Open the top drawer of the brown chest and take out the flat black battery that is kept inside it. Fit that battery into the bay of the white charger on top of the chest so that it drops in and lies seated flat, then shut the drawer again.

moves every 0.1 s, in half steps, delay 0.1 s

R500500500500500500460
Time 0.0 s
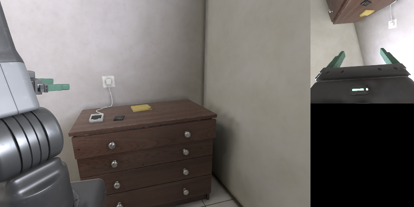C514 R409518416558513580421487559110e409431346

R509504503499502504500
R521510507499504510500
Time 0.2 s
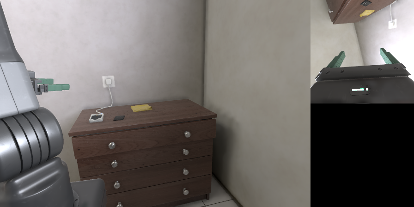C514 R409518416558513580421487560107e409431346

R540520511500506517500
R554528516499510524500
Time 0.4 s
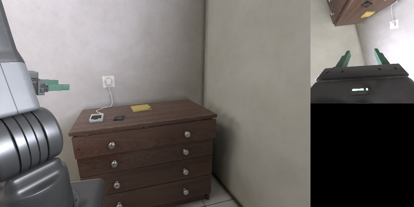C514 R412520417559516579423484561070e410430346

R563534519499514530500
R565536519499518533500
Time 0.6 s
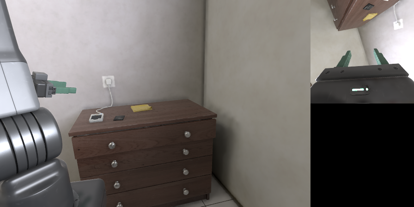C514 R419523419561522576427476564070e413430347

R564534517501520531500
R563532519503520531500
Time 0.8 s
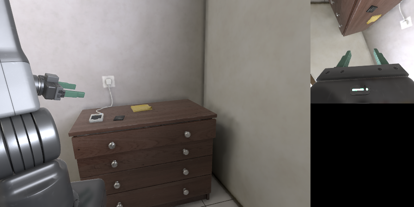C514 R426527421563530572435468569070e416430348

R563534519503520531500
R561534517503522531500
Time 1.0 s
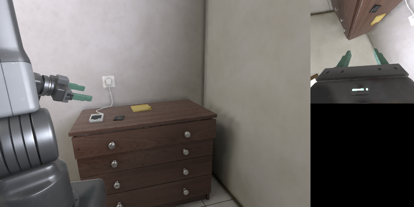C514 R433531424564536568445460573070e418430349

R560532516505522530500
R560532516505522530500
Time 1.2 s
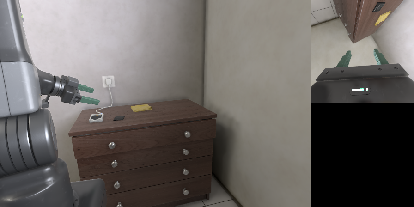C514 R439535426565543563456453577070e420430351

R560532516506524528500
R558530517506524528500
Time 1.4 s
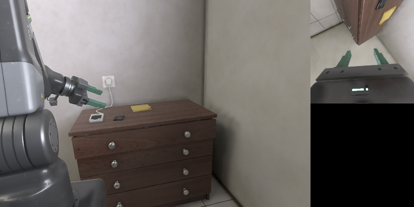C514 R446538427565549558469448579070e422430353

R558532517506522528500
R558532517508522527500
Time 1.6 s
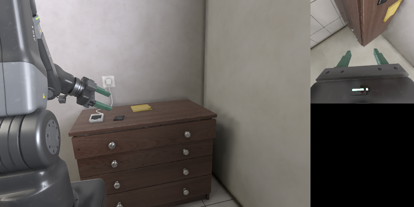C514 R452542429565554553482443580070e424430356

R558532517508524527500
R558530517509524528500
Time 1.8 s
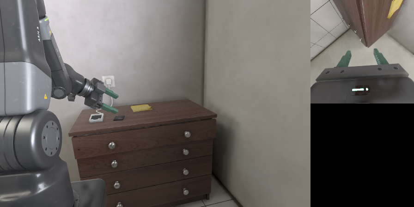C514 R459545432563559549494440580070e427431359

R558530520509522528500
R560532519509522528500
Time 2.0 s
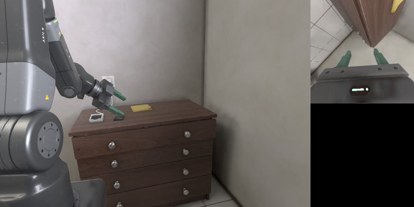C514 R465549434561565546508437577070e430432362

R560534519510522527500
R561532520512522528500
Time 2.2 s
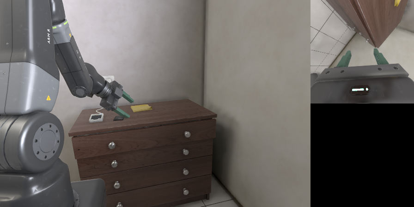C514 R472552436558569543521436574070e434433365

R560532522512522528500
R561532520512522528500
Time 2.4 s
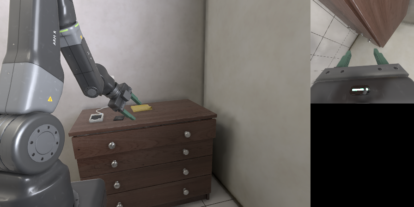C514 R478556438553574542534436569070e439434368

R563532522512520528500
R564532523512520528500
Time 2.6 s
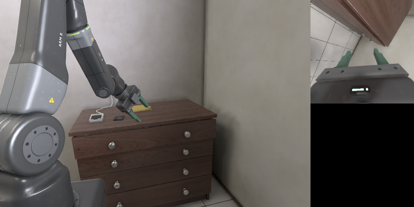C514 R485560441549577541546438563070e444436372

R565534524512520528500
R565536524512520528500
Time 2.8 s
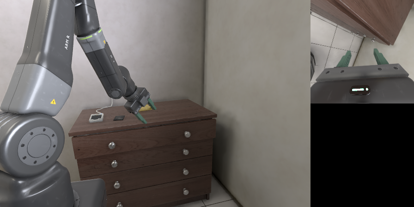C514 R492564444543581541557441556070e450438374

R567536526512518531500
R568534527512518531500
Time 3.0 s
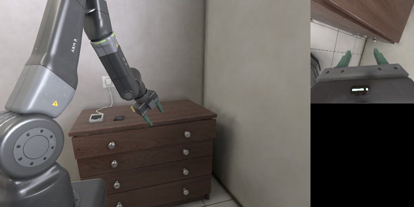C514 R499568446537583541568445549070e457441377

R571534527512518531500
R570534528513516529500
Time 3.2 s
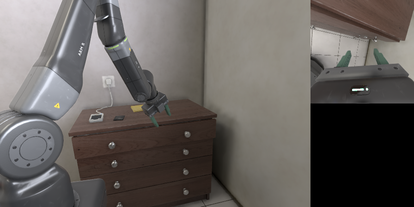C514 R507572449530585542577452542070e464445380

R574536530512514528500
R580538533510514530500
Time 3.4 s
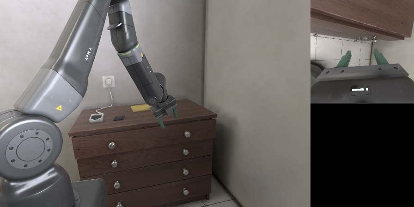C514 R515576453523586545584459536070e472450383

R581538531509514531500
R577536530510512530500
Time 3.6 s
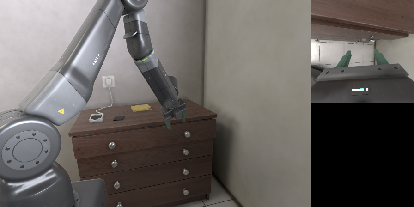C514 R524581456515587547590469530070e481455384

R564530526509508522500
R546520519505504515500
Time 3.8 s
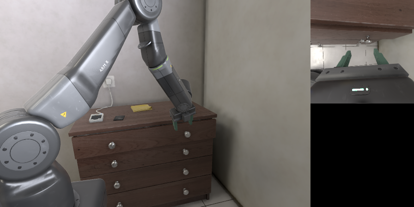C514 R532585460508587549594478525070e489462385

R526510511503502508500
R510504504
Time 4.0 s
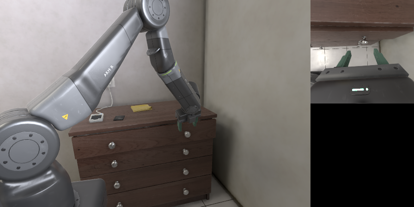C514 R537587462504586550596482524070e494467386

hold
hold
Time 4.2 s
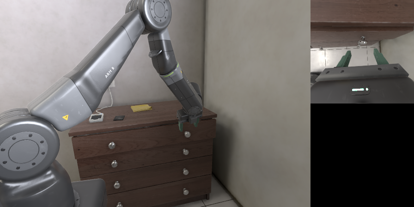C514 R537587462503586551596483523070e495469386

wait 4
R499496499
hold
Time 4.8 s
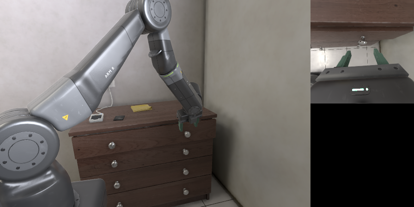C514 R537587462504586551596482523070e495469386

R499496499
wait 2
R500510508
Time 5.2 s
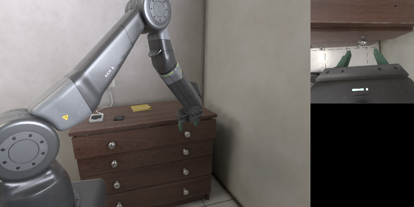C514 R537587462504586551596482523070e495468386

R502524518
R502540527500502500500
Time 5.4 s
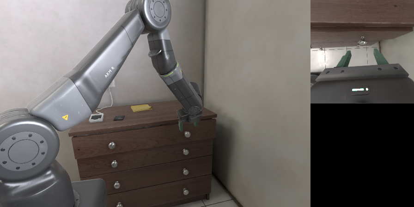C514 R537588462504586551596482523070e496469387

R502546532
R503550537
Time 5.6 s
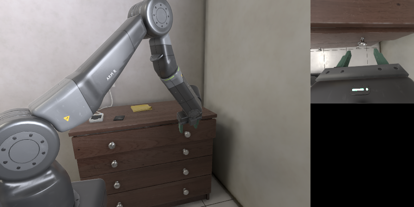C514 R538592465504586551596482523070e497473390

R503548534
R502538527501500501500
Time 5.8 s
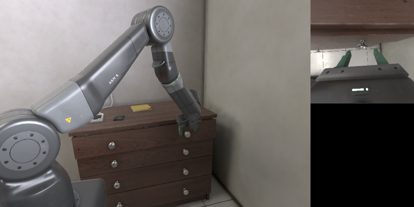C514 R538597469504586550596482523070e498478393

R502526521
R500512511
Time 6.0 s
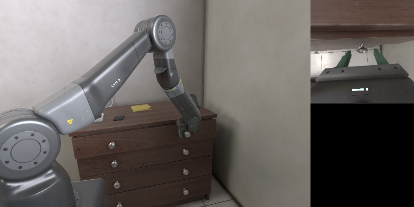C514 R538602473503586551596483523070e500483396

hold
hold
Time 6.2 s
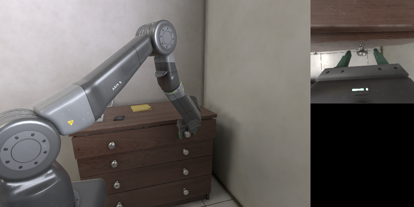C514 R538604474503586551596483523070e500485397

R500496500500500500460
R500498500500500500460
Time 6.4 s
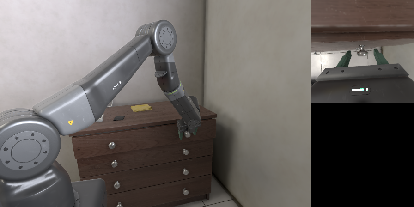C514 R538604474503586551596483523070e500485397

R500498497500500500460
hold
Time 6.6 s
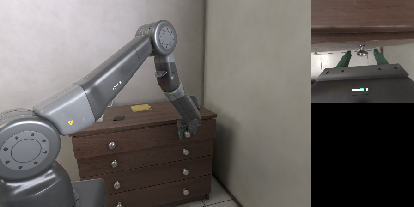C514 R538604474503586551596483523070e500485397

R499496499500500500460
R499498499500500500460
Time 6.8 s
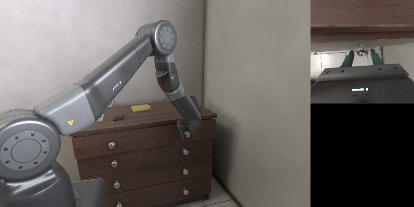C514 R539604474503586551596483523040e500485397

R497498500
hold
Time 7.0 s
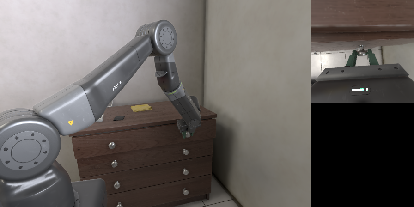C514 R539604474503586551596483522034e500485397

R499498499
R501498487
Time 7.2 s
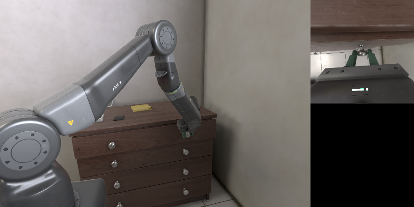C514 R539604474503586551596483522034e500485397

R505498474
R508498455
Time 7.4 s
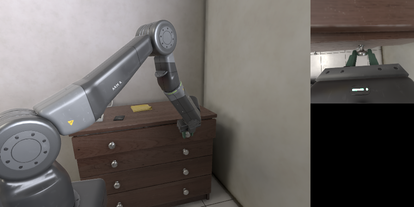C514 R539604474503586551596483522034e500485397

R510498438
R516498418
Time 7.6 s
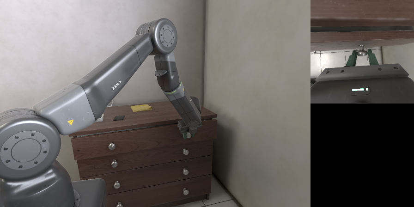C514 R540604470503586551596483522034e501484396

R521498403
R522498396
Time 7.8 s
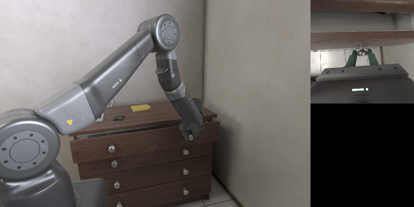C514 R541604462503585552596483523034e502482393

R521498398497502500500
R521498401
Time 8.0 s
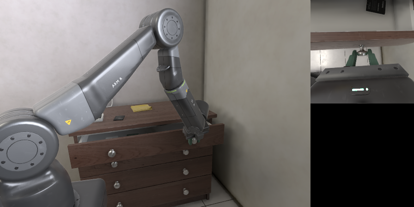C514 R544604453503585552596483523034e504480388

R521498401
R521498398
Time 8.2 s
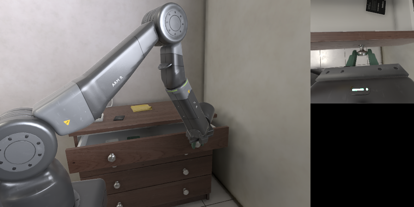C514 R546604443503585552596482523034e506478383

R522498396
R522498396
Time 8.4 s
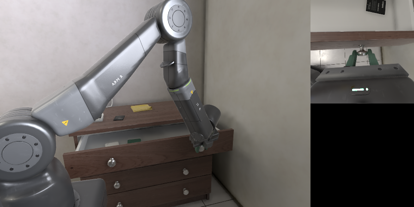C514 R548604434503585552596482523034e508476378

R522498399
R521498401
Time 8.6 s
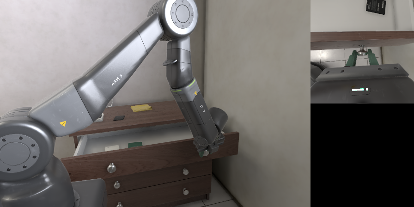C514 R550604424503585552596482523034e510475372

R520498408
R516498426
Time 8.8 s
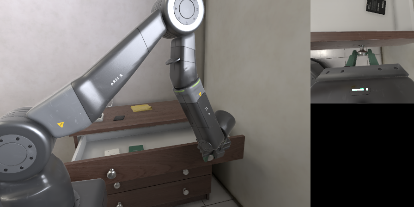C514 R552604415503585552596482523034e512474366

R512498447
R505498469
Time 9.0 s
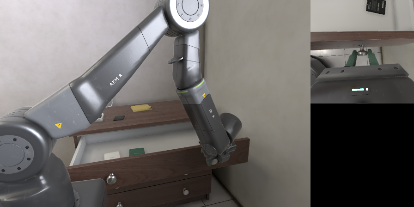C514 R554604409503585552596482523034e514474361

R504498482
hold
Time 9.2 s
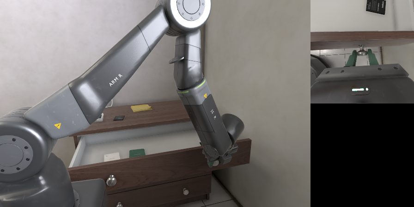C514 R554604408503585552596482523034e514474359

hold
R499498499500500500500
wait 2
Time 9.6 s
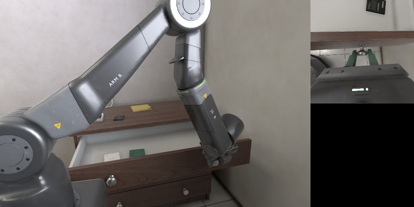C514 R554604408504585552596482523034e514474359

R500498497
R499498499500500500500
hold
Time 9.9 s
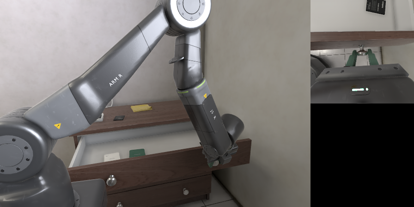C514 R554604408504585552596482523034e514474359

hold
R499498501
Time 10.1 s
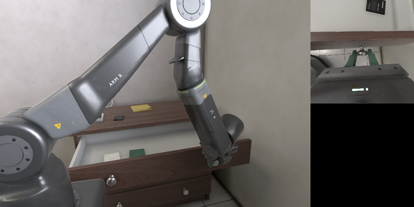C514 R554604408504585552596482523034e514474359

R499498501500500500518
hold
hold
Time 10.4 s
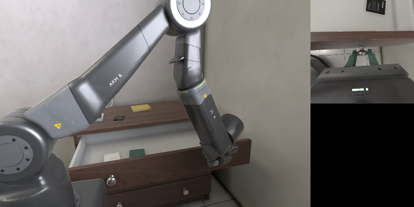C514 R554604408504585552596482523034e514474359

hold
R500496497500500500536
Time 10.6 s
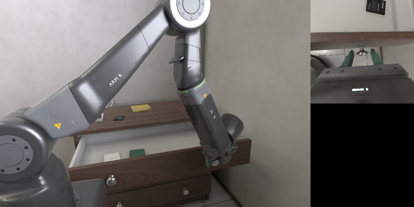C514 R554604408504585552596482523052e514474359

R501480487497502500500
R505460480497504497500
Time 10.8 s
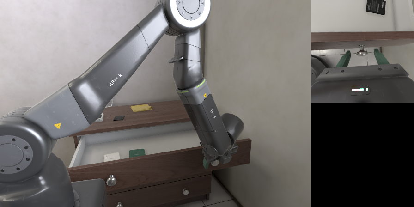C514 R554603408504585552596482523084e514473359

R505434480498504493500
R505414483500504489500
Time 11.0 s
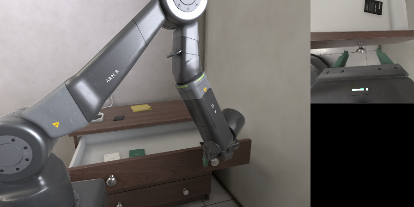C514 R555598405506586551596481521088e512470357

R508400491500506483500
R511402503500510477500
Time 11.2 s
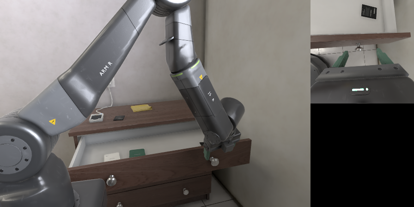C514 R556588404511585551595476519088e507463354

R515420522497512472500
R518444539494514469500
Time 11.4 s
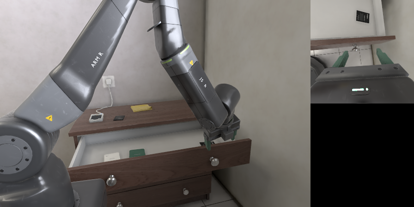C514 R557578404521584550593467516088e499456354

R516466552490514470500
R515480556485514472500
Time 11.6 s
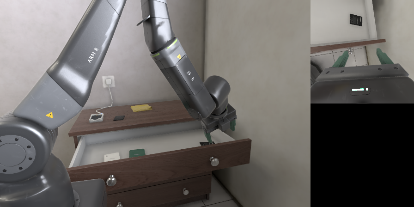C514 R560573409533582546590457512088e493452357

R514490561480516478500
R511496561477518483500e469514576
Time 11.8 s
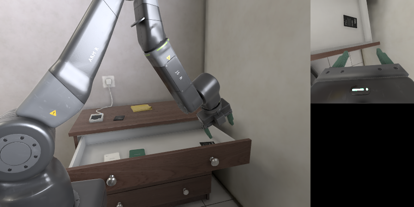C514 R561571416543581540586449510088e489451365

R511496555480516489500e470516574
R504500545486512497500
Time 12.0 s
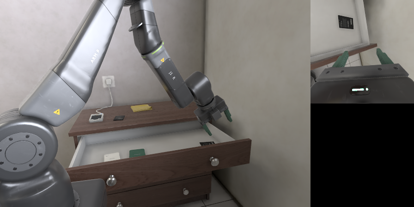C514 R563571422550581530583445509088e486452372

R505502541489512500500
R508500547489516506500
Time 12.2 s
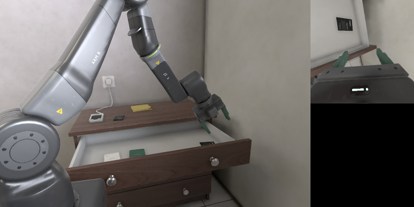C514 R563571427551582524584446508088e483454379

R505502558489518514500
R500506564495516526500
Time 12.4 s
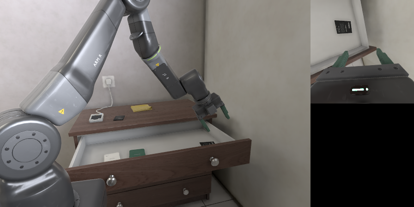C514 R564571432550585517586449505088e482456384

R497514561501512531500
R494520555506508534500
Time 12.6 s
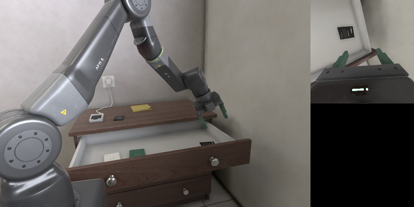C514 R564572439542590513591458500088e482460389

R494526550511502535500
R494534544513496535500
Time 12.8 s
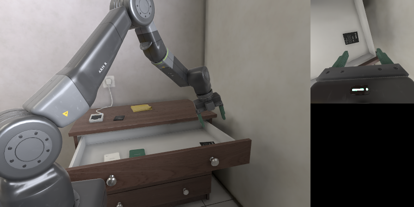C514 R563575445530594515595470498088e484464393

R492542540515492534500
R492552531516490529500
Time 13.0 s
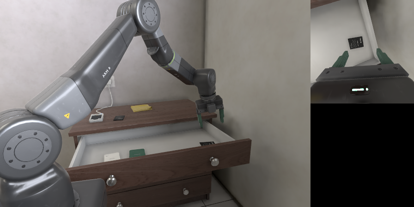C514 R563579450517596520598483499088e488469395

R493562521516490524500
R493558513512492517500
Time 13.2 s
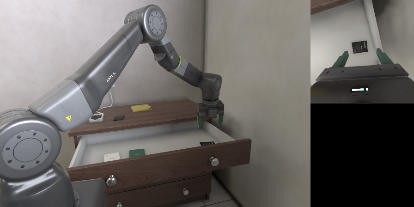C514 R562586453506596526600493502088e493475396

R496544507507494510500
R497524503506496506500
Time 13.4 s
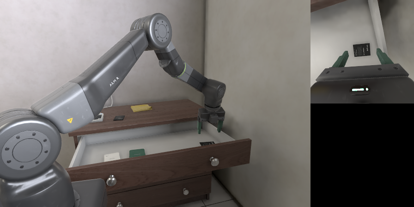C514 R561591454501596529600498504088e496480397

hold
hold
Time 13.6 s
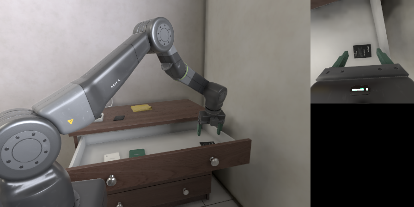C514 R561594455498595531600500506088e498483398

hold
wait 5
R499510499
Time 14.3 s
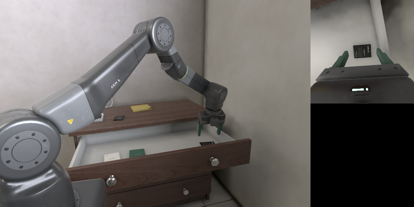C514 R561594455498595531600500506088e498483397

R499524499
R496538499
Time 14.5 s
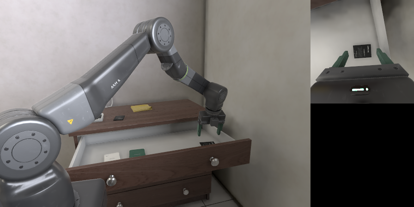C514 R561595455498595531600500506088e498483398

R496540499
R499534499
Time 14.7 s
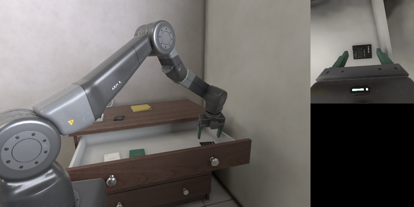C514 R561599455498595531600500506088e499485399

R499524499500502500500
R499518499
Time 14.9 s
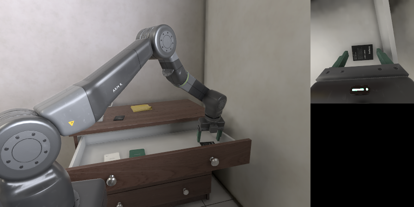C514 R561603455498595531600500506088e500488399

R499516499
R499510499
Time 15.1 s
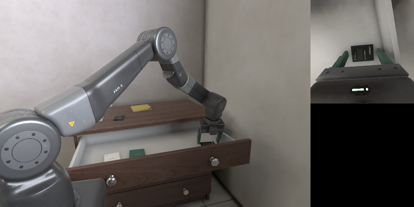C514 R561606455498595531600500505088e501489400

hold
hold
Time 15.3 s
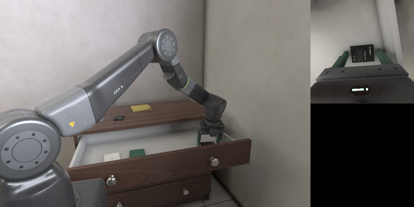C514 R561607455498595531600500505088e501490400

R500496500500500500481
hold
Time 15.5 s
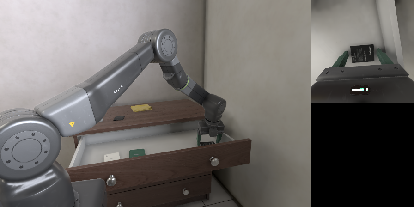C514 R561607455498595531600500505088e501490400

R499498499
hold
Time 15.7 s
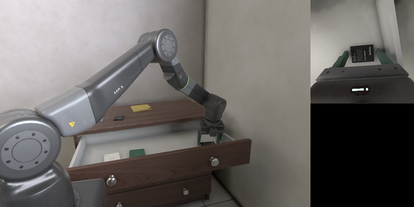C514 R561607455498595531600501505087e501490400

hold
hold
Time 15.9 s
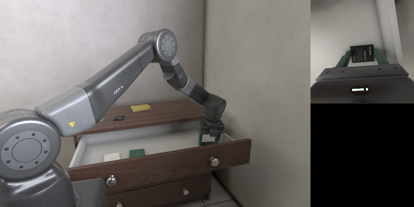C514 R561607455498595531600501505073e501490400

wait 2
R499480499
R499460499
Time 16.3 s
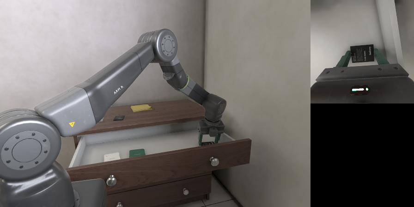C514 R561607455498595531600501505073e501490400

R494438500499502501500
R489424500497506503500
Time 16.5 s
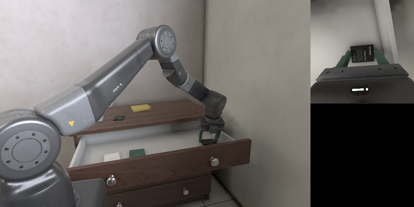C514 R560602455498595531600501505073e500488399

R484406502496508504500
R480394503496510504500
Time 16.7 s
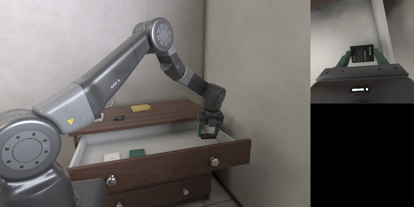C514 R559593455498596529600502502073e498483398

R476390505496510504500
R470392505494512506500
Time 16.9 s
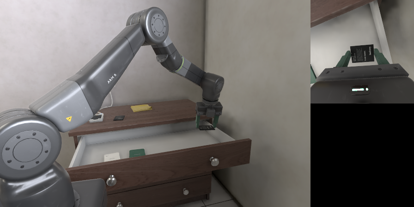C514 R557581456497596528600503498073e494476396

R455402509496516504500
R437414517496520501500
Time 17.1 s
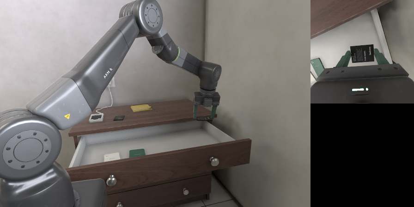C514 R554570456497596526600505493073e490470394

R418438521496524501500
R404460524497526500500
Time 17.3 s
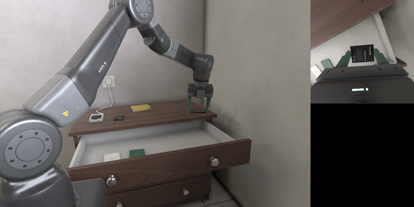C514 R546562459499597525599505485073e483463393

R396478527499526499500
R394488529499526499500
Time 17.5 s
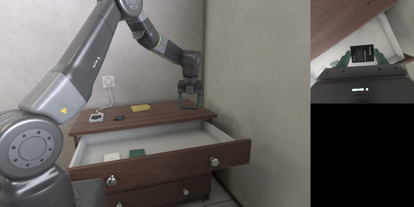C514 R535558461501597524597505475073e476458392

R394494529500526497500
R396496527501526499500
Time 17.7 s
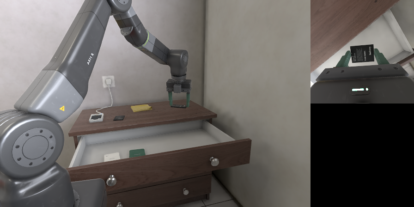C514 R524558465504597523594504465073e468454392

R394494526501526499500
R394494526499526499500
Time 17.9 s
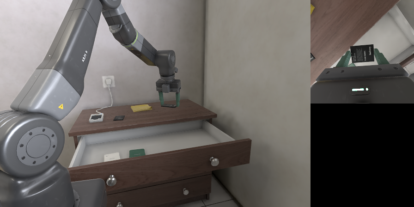C514 R512558468507597523590504456073e461451392

R393494527499526499500
R393494527500528497500
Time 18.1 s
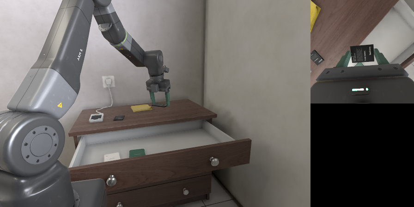C514 R501557470511597521585502448073e454449393

R394494529500528497500
R396494527501526499500
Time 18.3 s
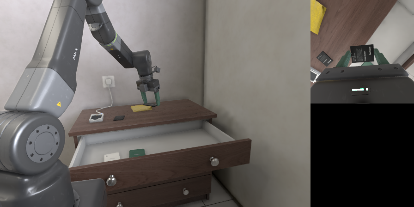C514 R489556474514597520579501439073e448448393

R394494526500526500500
R394494526499526499500
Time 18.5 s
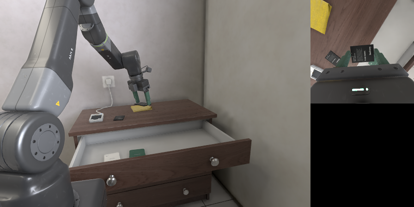C514 R478556477517597519573501432073e442448394

R393494527500528497500
R394494526501528499500
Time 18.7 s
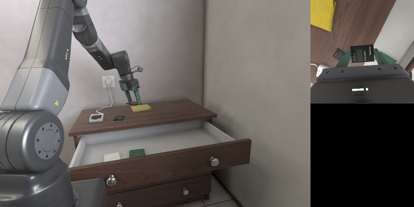C514 R467556480519597516566499425073e436448395

R394494526501526499500
R396494527499526499500
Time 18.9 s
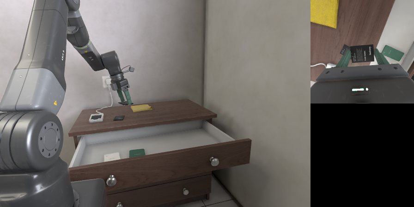C514 R455555482522597514557499418073e430449397

R394496526499526499500
R394496526500526497500
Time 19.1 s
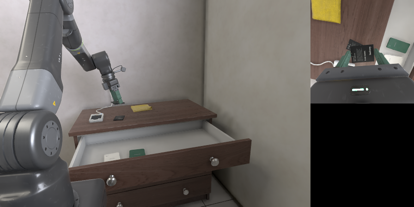C514 R444555486524596511549498413073e424451399

R397496526500526497500
R401500524501526499500
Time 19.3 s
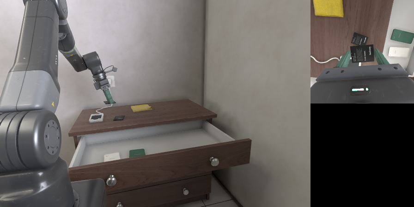C514 R432554488526596509540498408073e418453401

R416508521503522500500
R431514517504516499500
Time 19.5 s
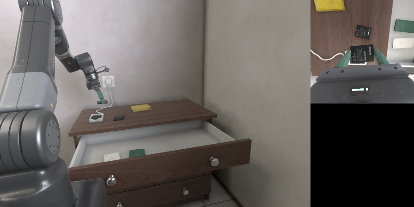C514 R422555491528596507531498405073e412457404

R448518514504512499500
R463516509503508497500
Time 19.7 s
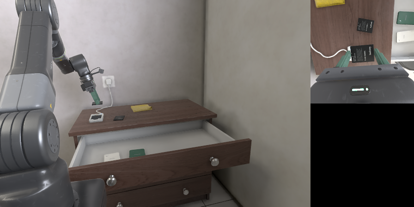C514 R415557493529596507526499403073e408460406

R483510506
hold
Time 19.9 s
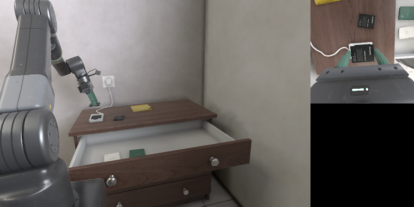C514 R411558494530595507523499403073e405462408

R501498499501500501500
hold
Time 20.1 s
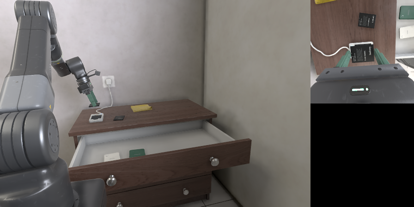C514 R411559494530595507523500403073e405463408

hold
hold
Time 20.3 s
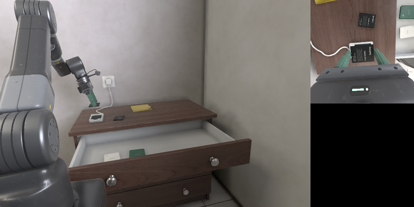C514 R411559494530595507523500403073e405462408

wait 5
R503498497
hold
hold
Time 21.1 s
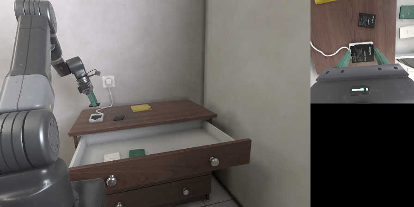C514 R411559494530595507523500403073e405462408

hold
R501518499
R501538496501502499500
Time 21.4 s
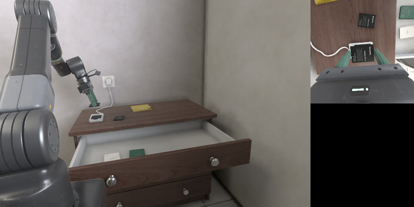C514 R412559494530595507523500403073e405462408

R501554496
R501558496
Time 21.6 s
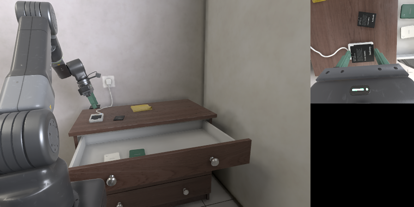C514 R412563494530595507523500403073e405464409

R503548497
R501528499
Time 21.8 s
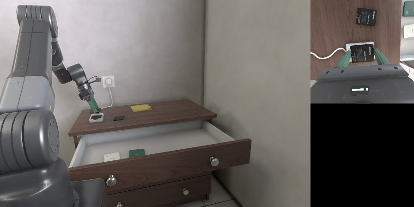C514 R412570493530595507522500403073e404466411

R500518497
R500516497
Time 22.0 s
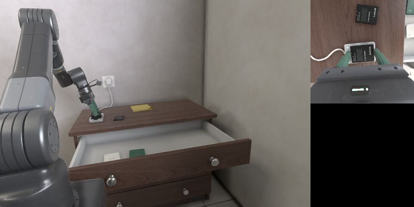C514 R412573493530595507522500403073e404467412

hold
hold
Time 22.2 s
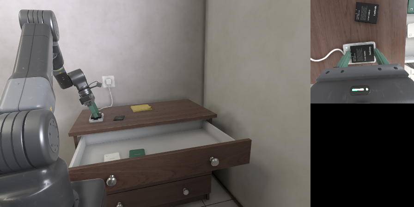C514 R412575493530595507522500403073e403468413

R500498500
hold
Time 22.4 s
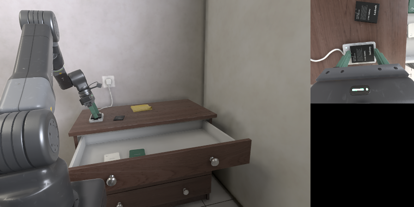C514 R412575493530595507522500403073e403468413

hold
R501500499
hold
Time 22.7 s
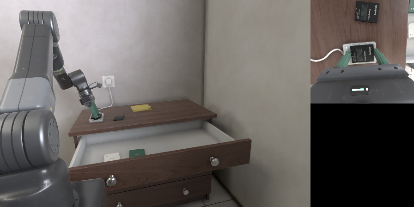C514 R412575493530595507522500403073e403469413

R501502499
R501502499500500500510
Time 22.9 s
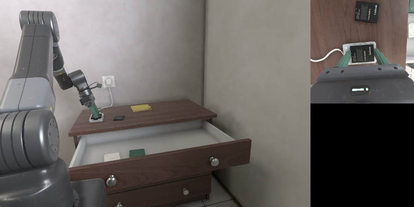C514 R412576493530595507522500403073e403469413

R501502499500500500508
hold
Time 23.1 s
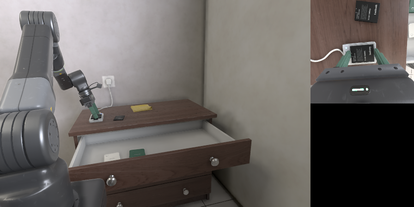C514 R412576493530595507523500403073e403469413

hold
hold
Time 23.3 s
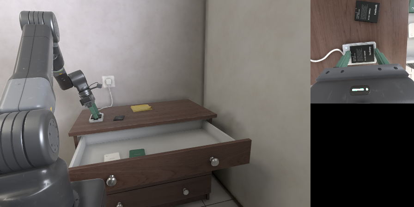C514 R412576493530595507522500403083e403469413

hold
R501496499
R503490500
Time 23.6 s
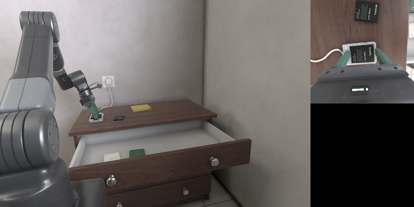C514 R412576493530595507523500403081e403469413

R506484500500500500460
R504486499500500500460
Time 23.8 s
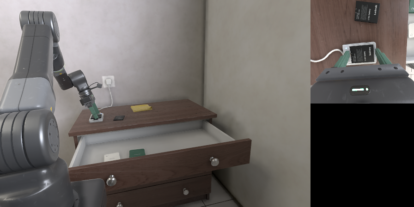C514 R412576493530595507523500403081e403469413

R501494499501500501476
R500498500
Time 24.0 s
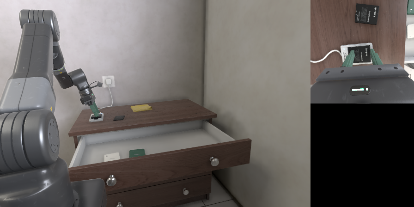C514 R413574493530595507522500403040e404468413

hold
hold
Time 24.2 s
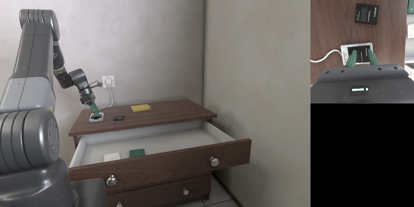C514 R413574494530595508522501403036e404468413

hold
R500502497
R500506497
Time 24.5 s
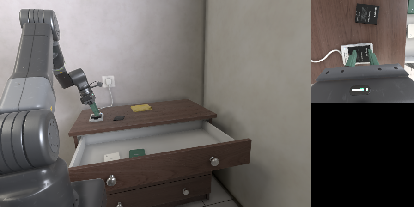C514 R413574494530595508522501403036e404468413

R500508500
R500510500
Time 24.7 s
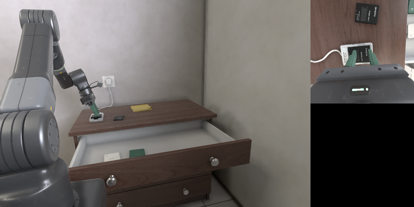C514 R413575493530595508522501403036e404468413

R501512499
R501512499
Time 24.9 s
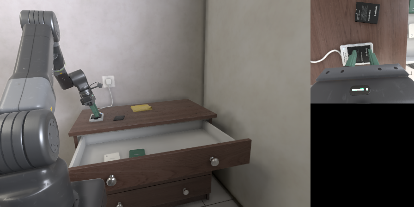C514 R412576494530595508522501403036e404469413

R501510499
R501514499
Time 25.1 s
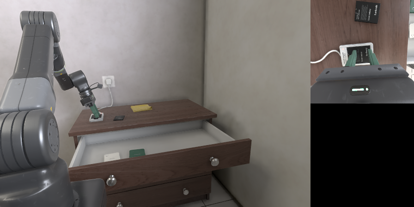C514 R412577494530595508522501403036e404469414

hold
R501514499
hold
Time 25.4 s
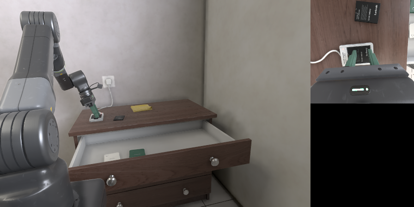C514 R412577494530595507523501403036e404469414

hold
R501496499500500500500
R503474497
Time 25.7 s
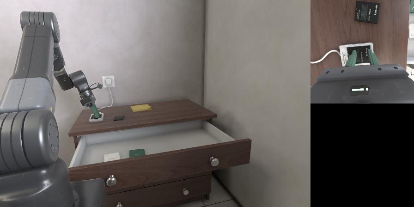C514 R412577494530595507522500403036e403469414

R507440490499496501500
R514420480496490504500
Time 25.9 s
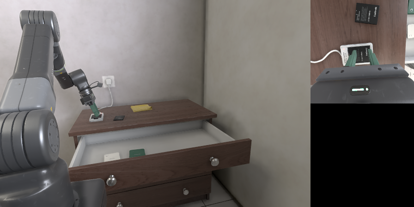C514 R413573493530595507523500403036e404468413

R528440463489482506500
R542474448483474509500
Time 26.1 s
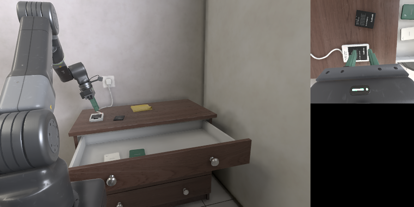C514 R415565491528596506528498404036e406463409

R548496438482470513500
R551502435483468514500
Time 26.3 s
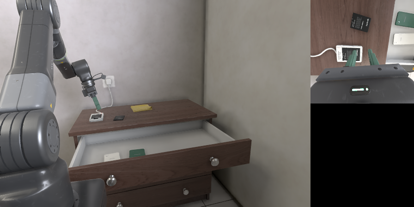C514 R419563485524597502538493408036e409459406

R551502433485468516500
R553502431488470516500
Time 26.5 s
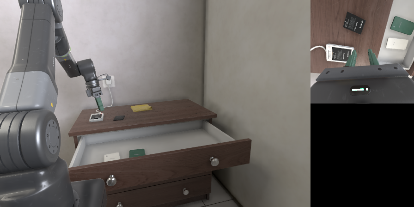C514 R425564478518598499549490414036e414455403

R554504430489470517500
R555504428490468519500
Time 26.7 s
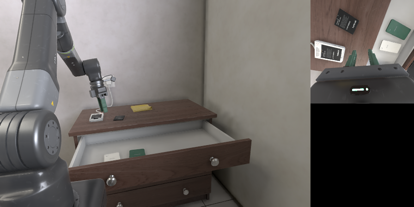C514 R431564470512599497559490420036e418451399

R558504425493468519500
R562504421495468520500
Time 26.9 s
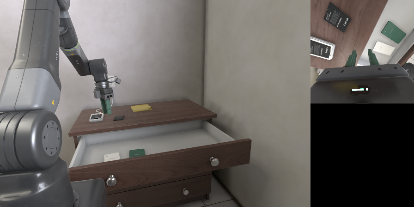C514 R437565463506600495569492428036e423448396

R565504418499470521500
R565504418503470523500
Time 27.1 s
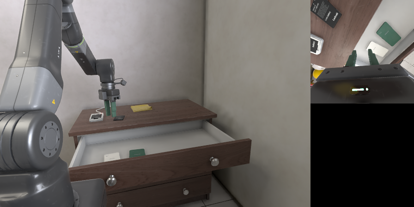C514 R444565454499600494578497437036e428445392

R566504417506472520500
R568504418510476518500
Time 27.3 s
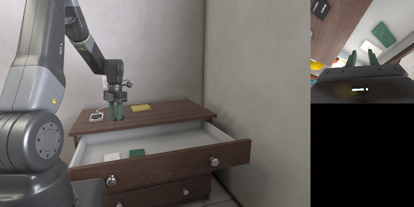C514 R451566445491599495584505446036e433443387

R566502420514478517500
R566502420517480514500
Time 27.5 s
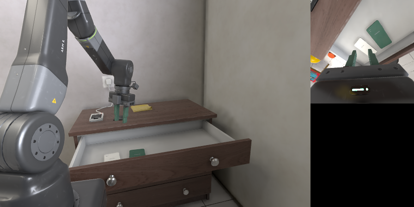C514 R459567437484599498588513454036e439440383

R569504420519482510500
R569504420521484507500
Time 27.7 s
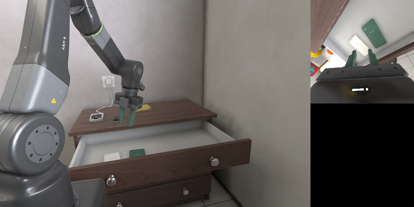C514 R466567428479598504590521461036e444439378

R568504421521488504500
R569502422524490501500
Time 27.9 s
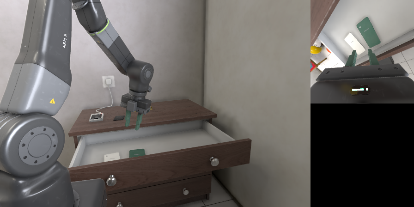C514 R474568419476596511591526468036e448437373

R572504422525492497500
R572504422525494491500
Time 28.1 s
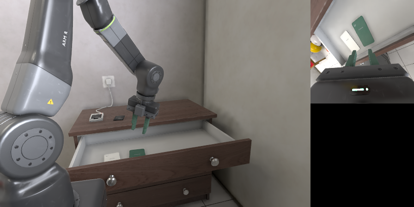C514 R482568411475595520592529473036e453436367

R572504422524496487500
R574506424524496481500
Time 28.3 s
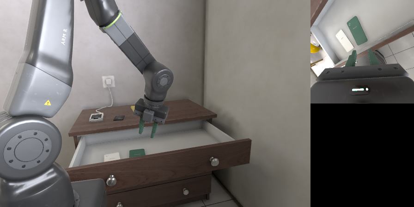C514 R490568403478593528593529478036e457436362

R572516428524496478500
R565532435521496476500
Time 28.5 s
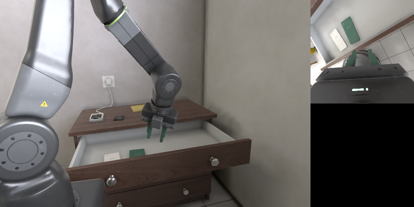C514 R498569395484592537595524481036e461435357

R550558454515498476500
R535580475509498476500
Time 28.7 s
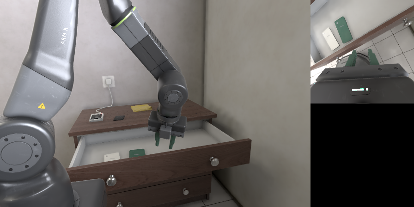C514 R505574388492590544597517484036e466437354

R517592497504496479500
R503592508498494482500
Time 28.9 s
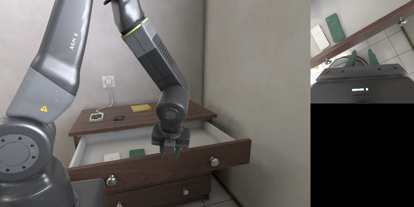C514 R508583387499589546598509485036e476441355

R495572520494494486500
R492546528494496492500
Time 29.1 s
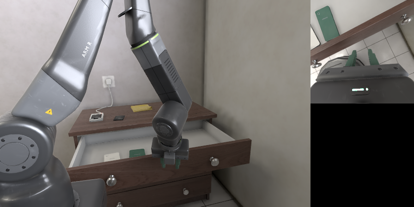C514 R508593388503589545599503487036e485447359

R489522537
R488508541
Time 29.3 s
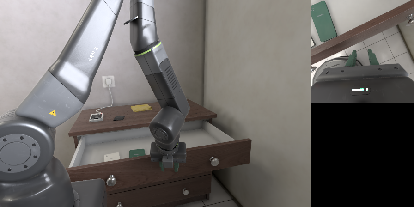C514 R507597391505590544599501488036e489451364

R488500547
R488498553
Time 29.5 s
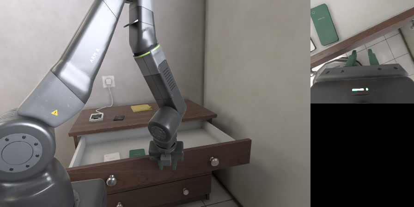C514 R506598395505590544599501488036e488452368

R484498568
R479498594501500499500
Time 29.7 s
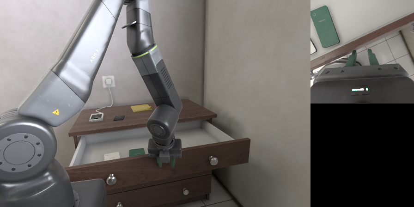C514 R505598400505590543599500488035e486452371

R478498606
R474500611
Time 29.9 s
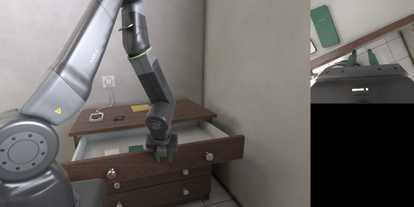C514 R503598410505590542599499489035e482452377

R475500609
R476500608
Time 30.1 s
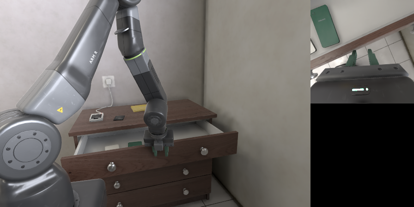C514 R500598421505590542599499489035e477453384

R476500608
R475500609
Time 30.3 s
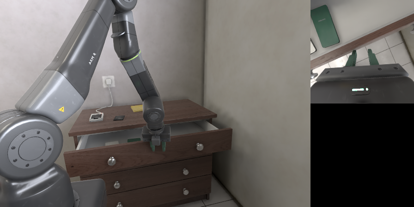C514 R498598431505590542599500489035e473454389

R475500609
R475500609
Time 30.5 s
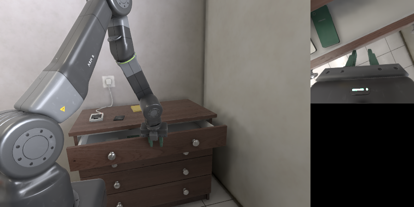C514 R495598442505590542599500489035e468456395

R475500607
R478500601
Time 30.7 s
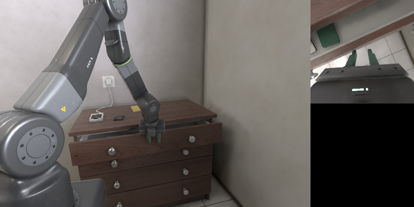C514 R493598452505590542599500489035e464458400

R483500581
R487500560
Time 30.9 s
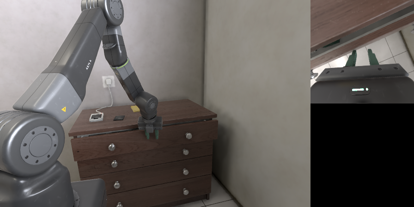C514 R491598461505591542599500489035e460461404

R491500541
R492500531
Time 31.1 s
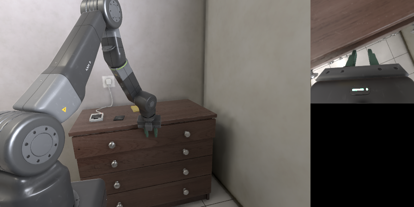C514 R490598466505590542599500489035e458462407

R493500527
R493500527
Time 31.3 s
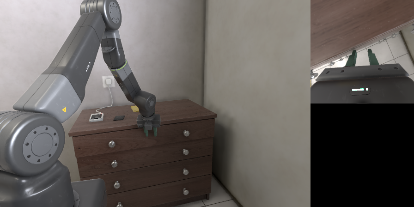C514 R489598468505590542599500489035e457463408

R493500527
R495500526
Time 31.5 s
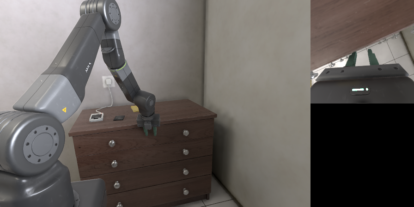C514 R489598470505590542599500489035e457464408

R496500518
R496500518
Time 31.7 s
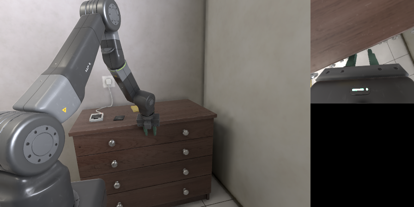C514 R489598470505591542599500489035e456464409

hold
R497500517
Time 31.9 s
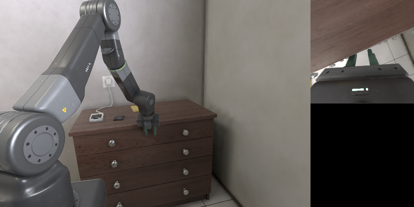C514 R489598470505591542599500489034e456464409

R497498514506502500540
R499490504506502500540
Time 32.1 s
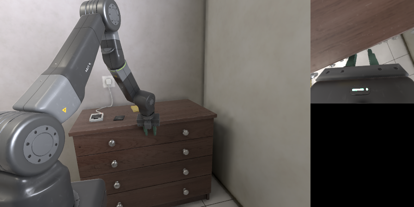C514 R489598470505591542599500490034e456464409

R503480489504502501540
R509460462504502501540
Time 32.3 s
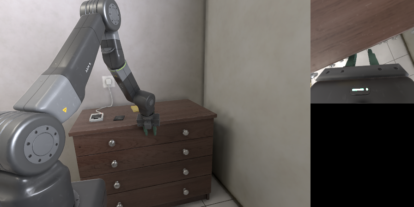C514 R489597470505590542599499489036e456464409

R516450435503502500540
R518448423500502500540
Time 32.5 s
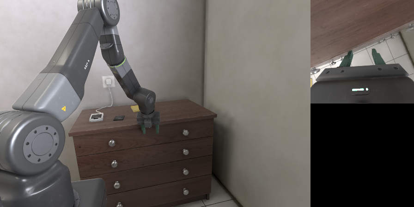C514 R490592465505590543599500489070e457460405

R516452429500502500536
R513464446
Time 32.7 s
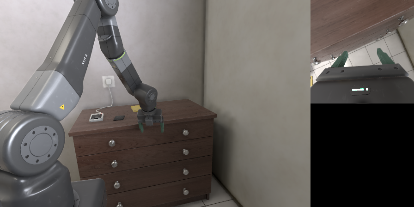C514 R492587457505590543599500488102e457455399

R508476463
R500488483
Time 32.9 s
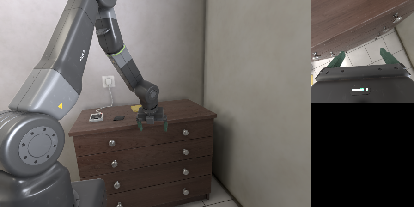C514 R493584452506590544599500488110e458451393

R499496496
hold
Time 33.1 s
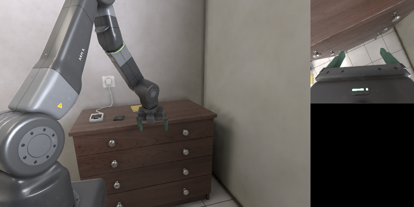C514 R493583451505590544599500488110e458449391

hold
hold
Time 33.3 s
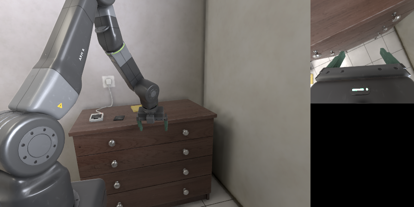C514 R493583451505590543599500488110e458449391

R499498499
hold
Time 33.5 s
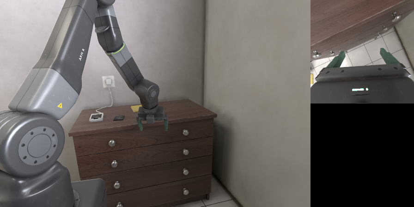C514 R493583451505590543599500488110e458449391

hold
hold
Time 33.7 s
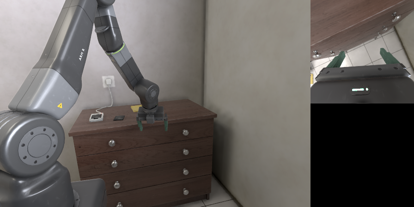C514 R493583451505590543599500488110e458449391

hold
hold
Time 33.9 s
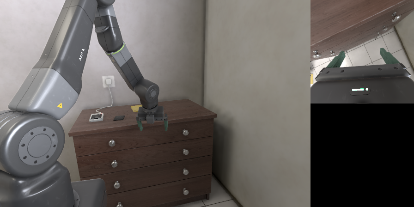C514 R493583451505590543599500488110e458449391

done
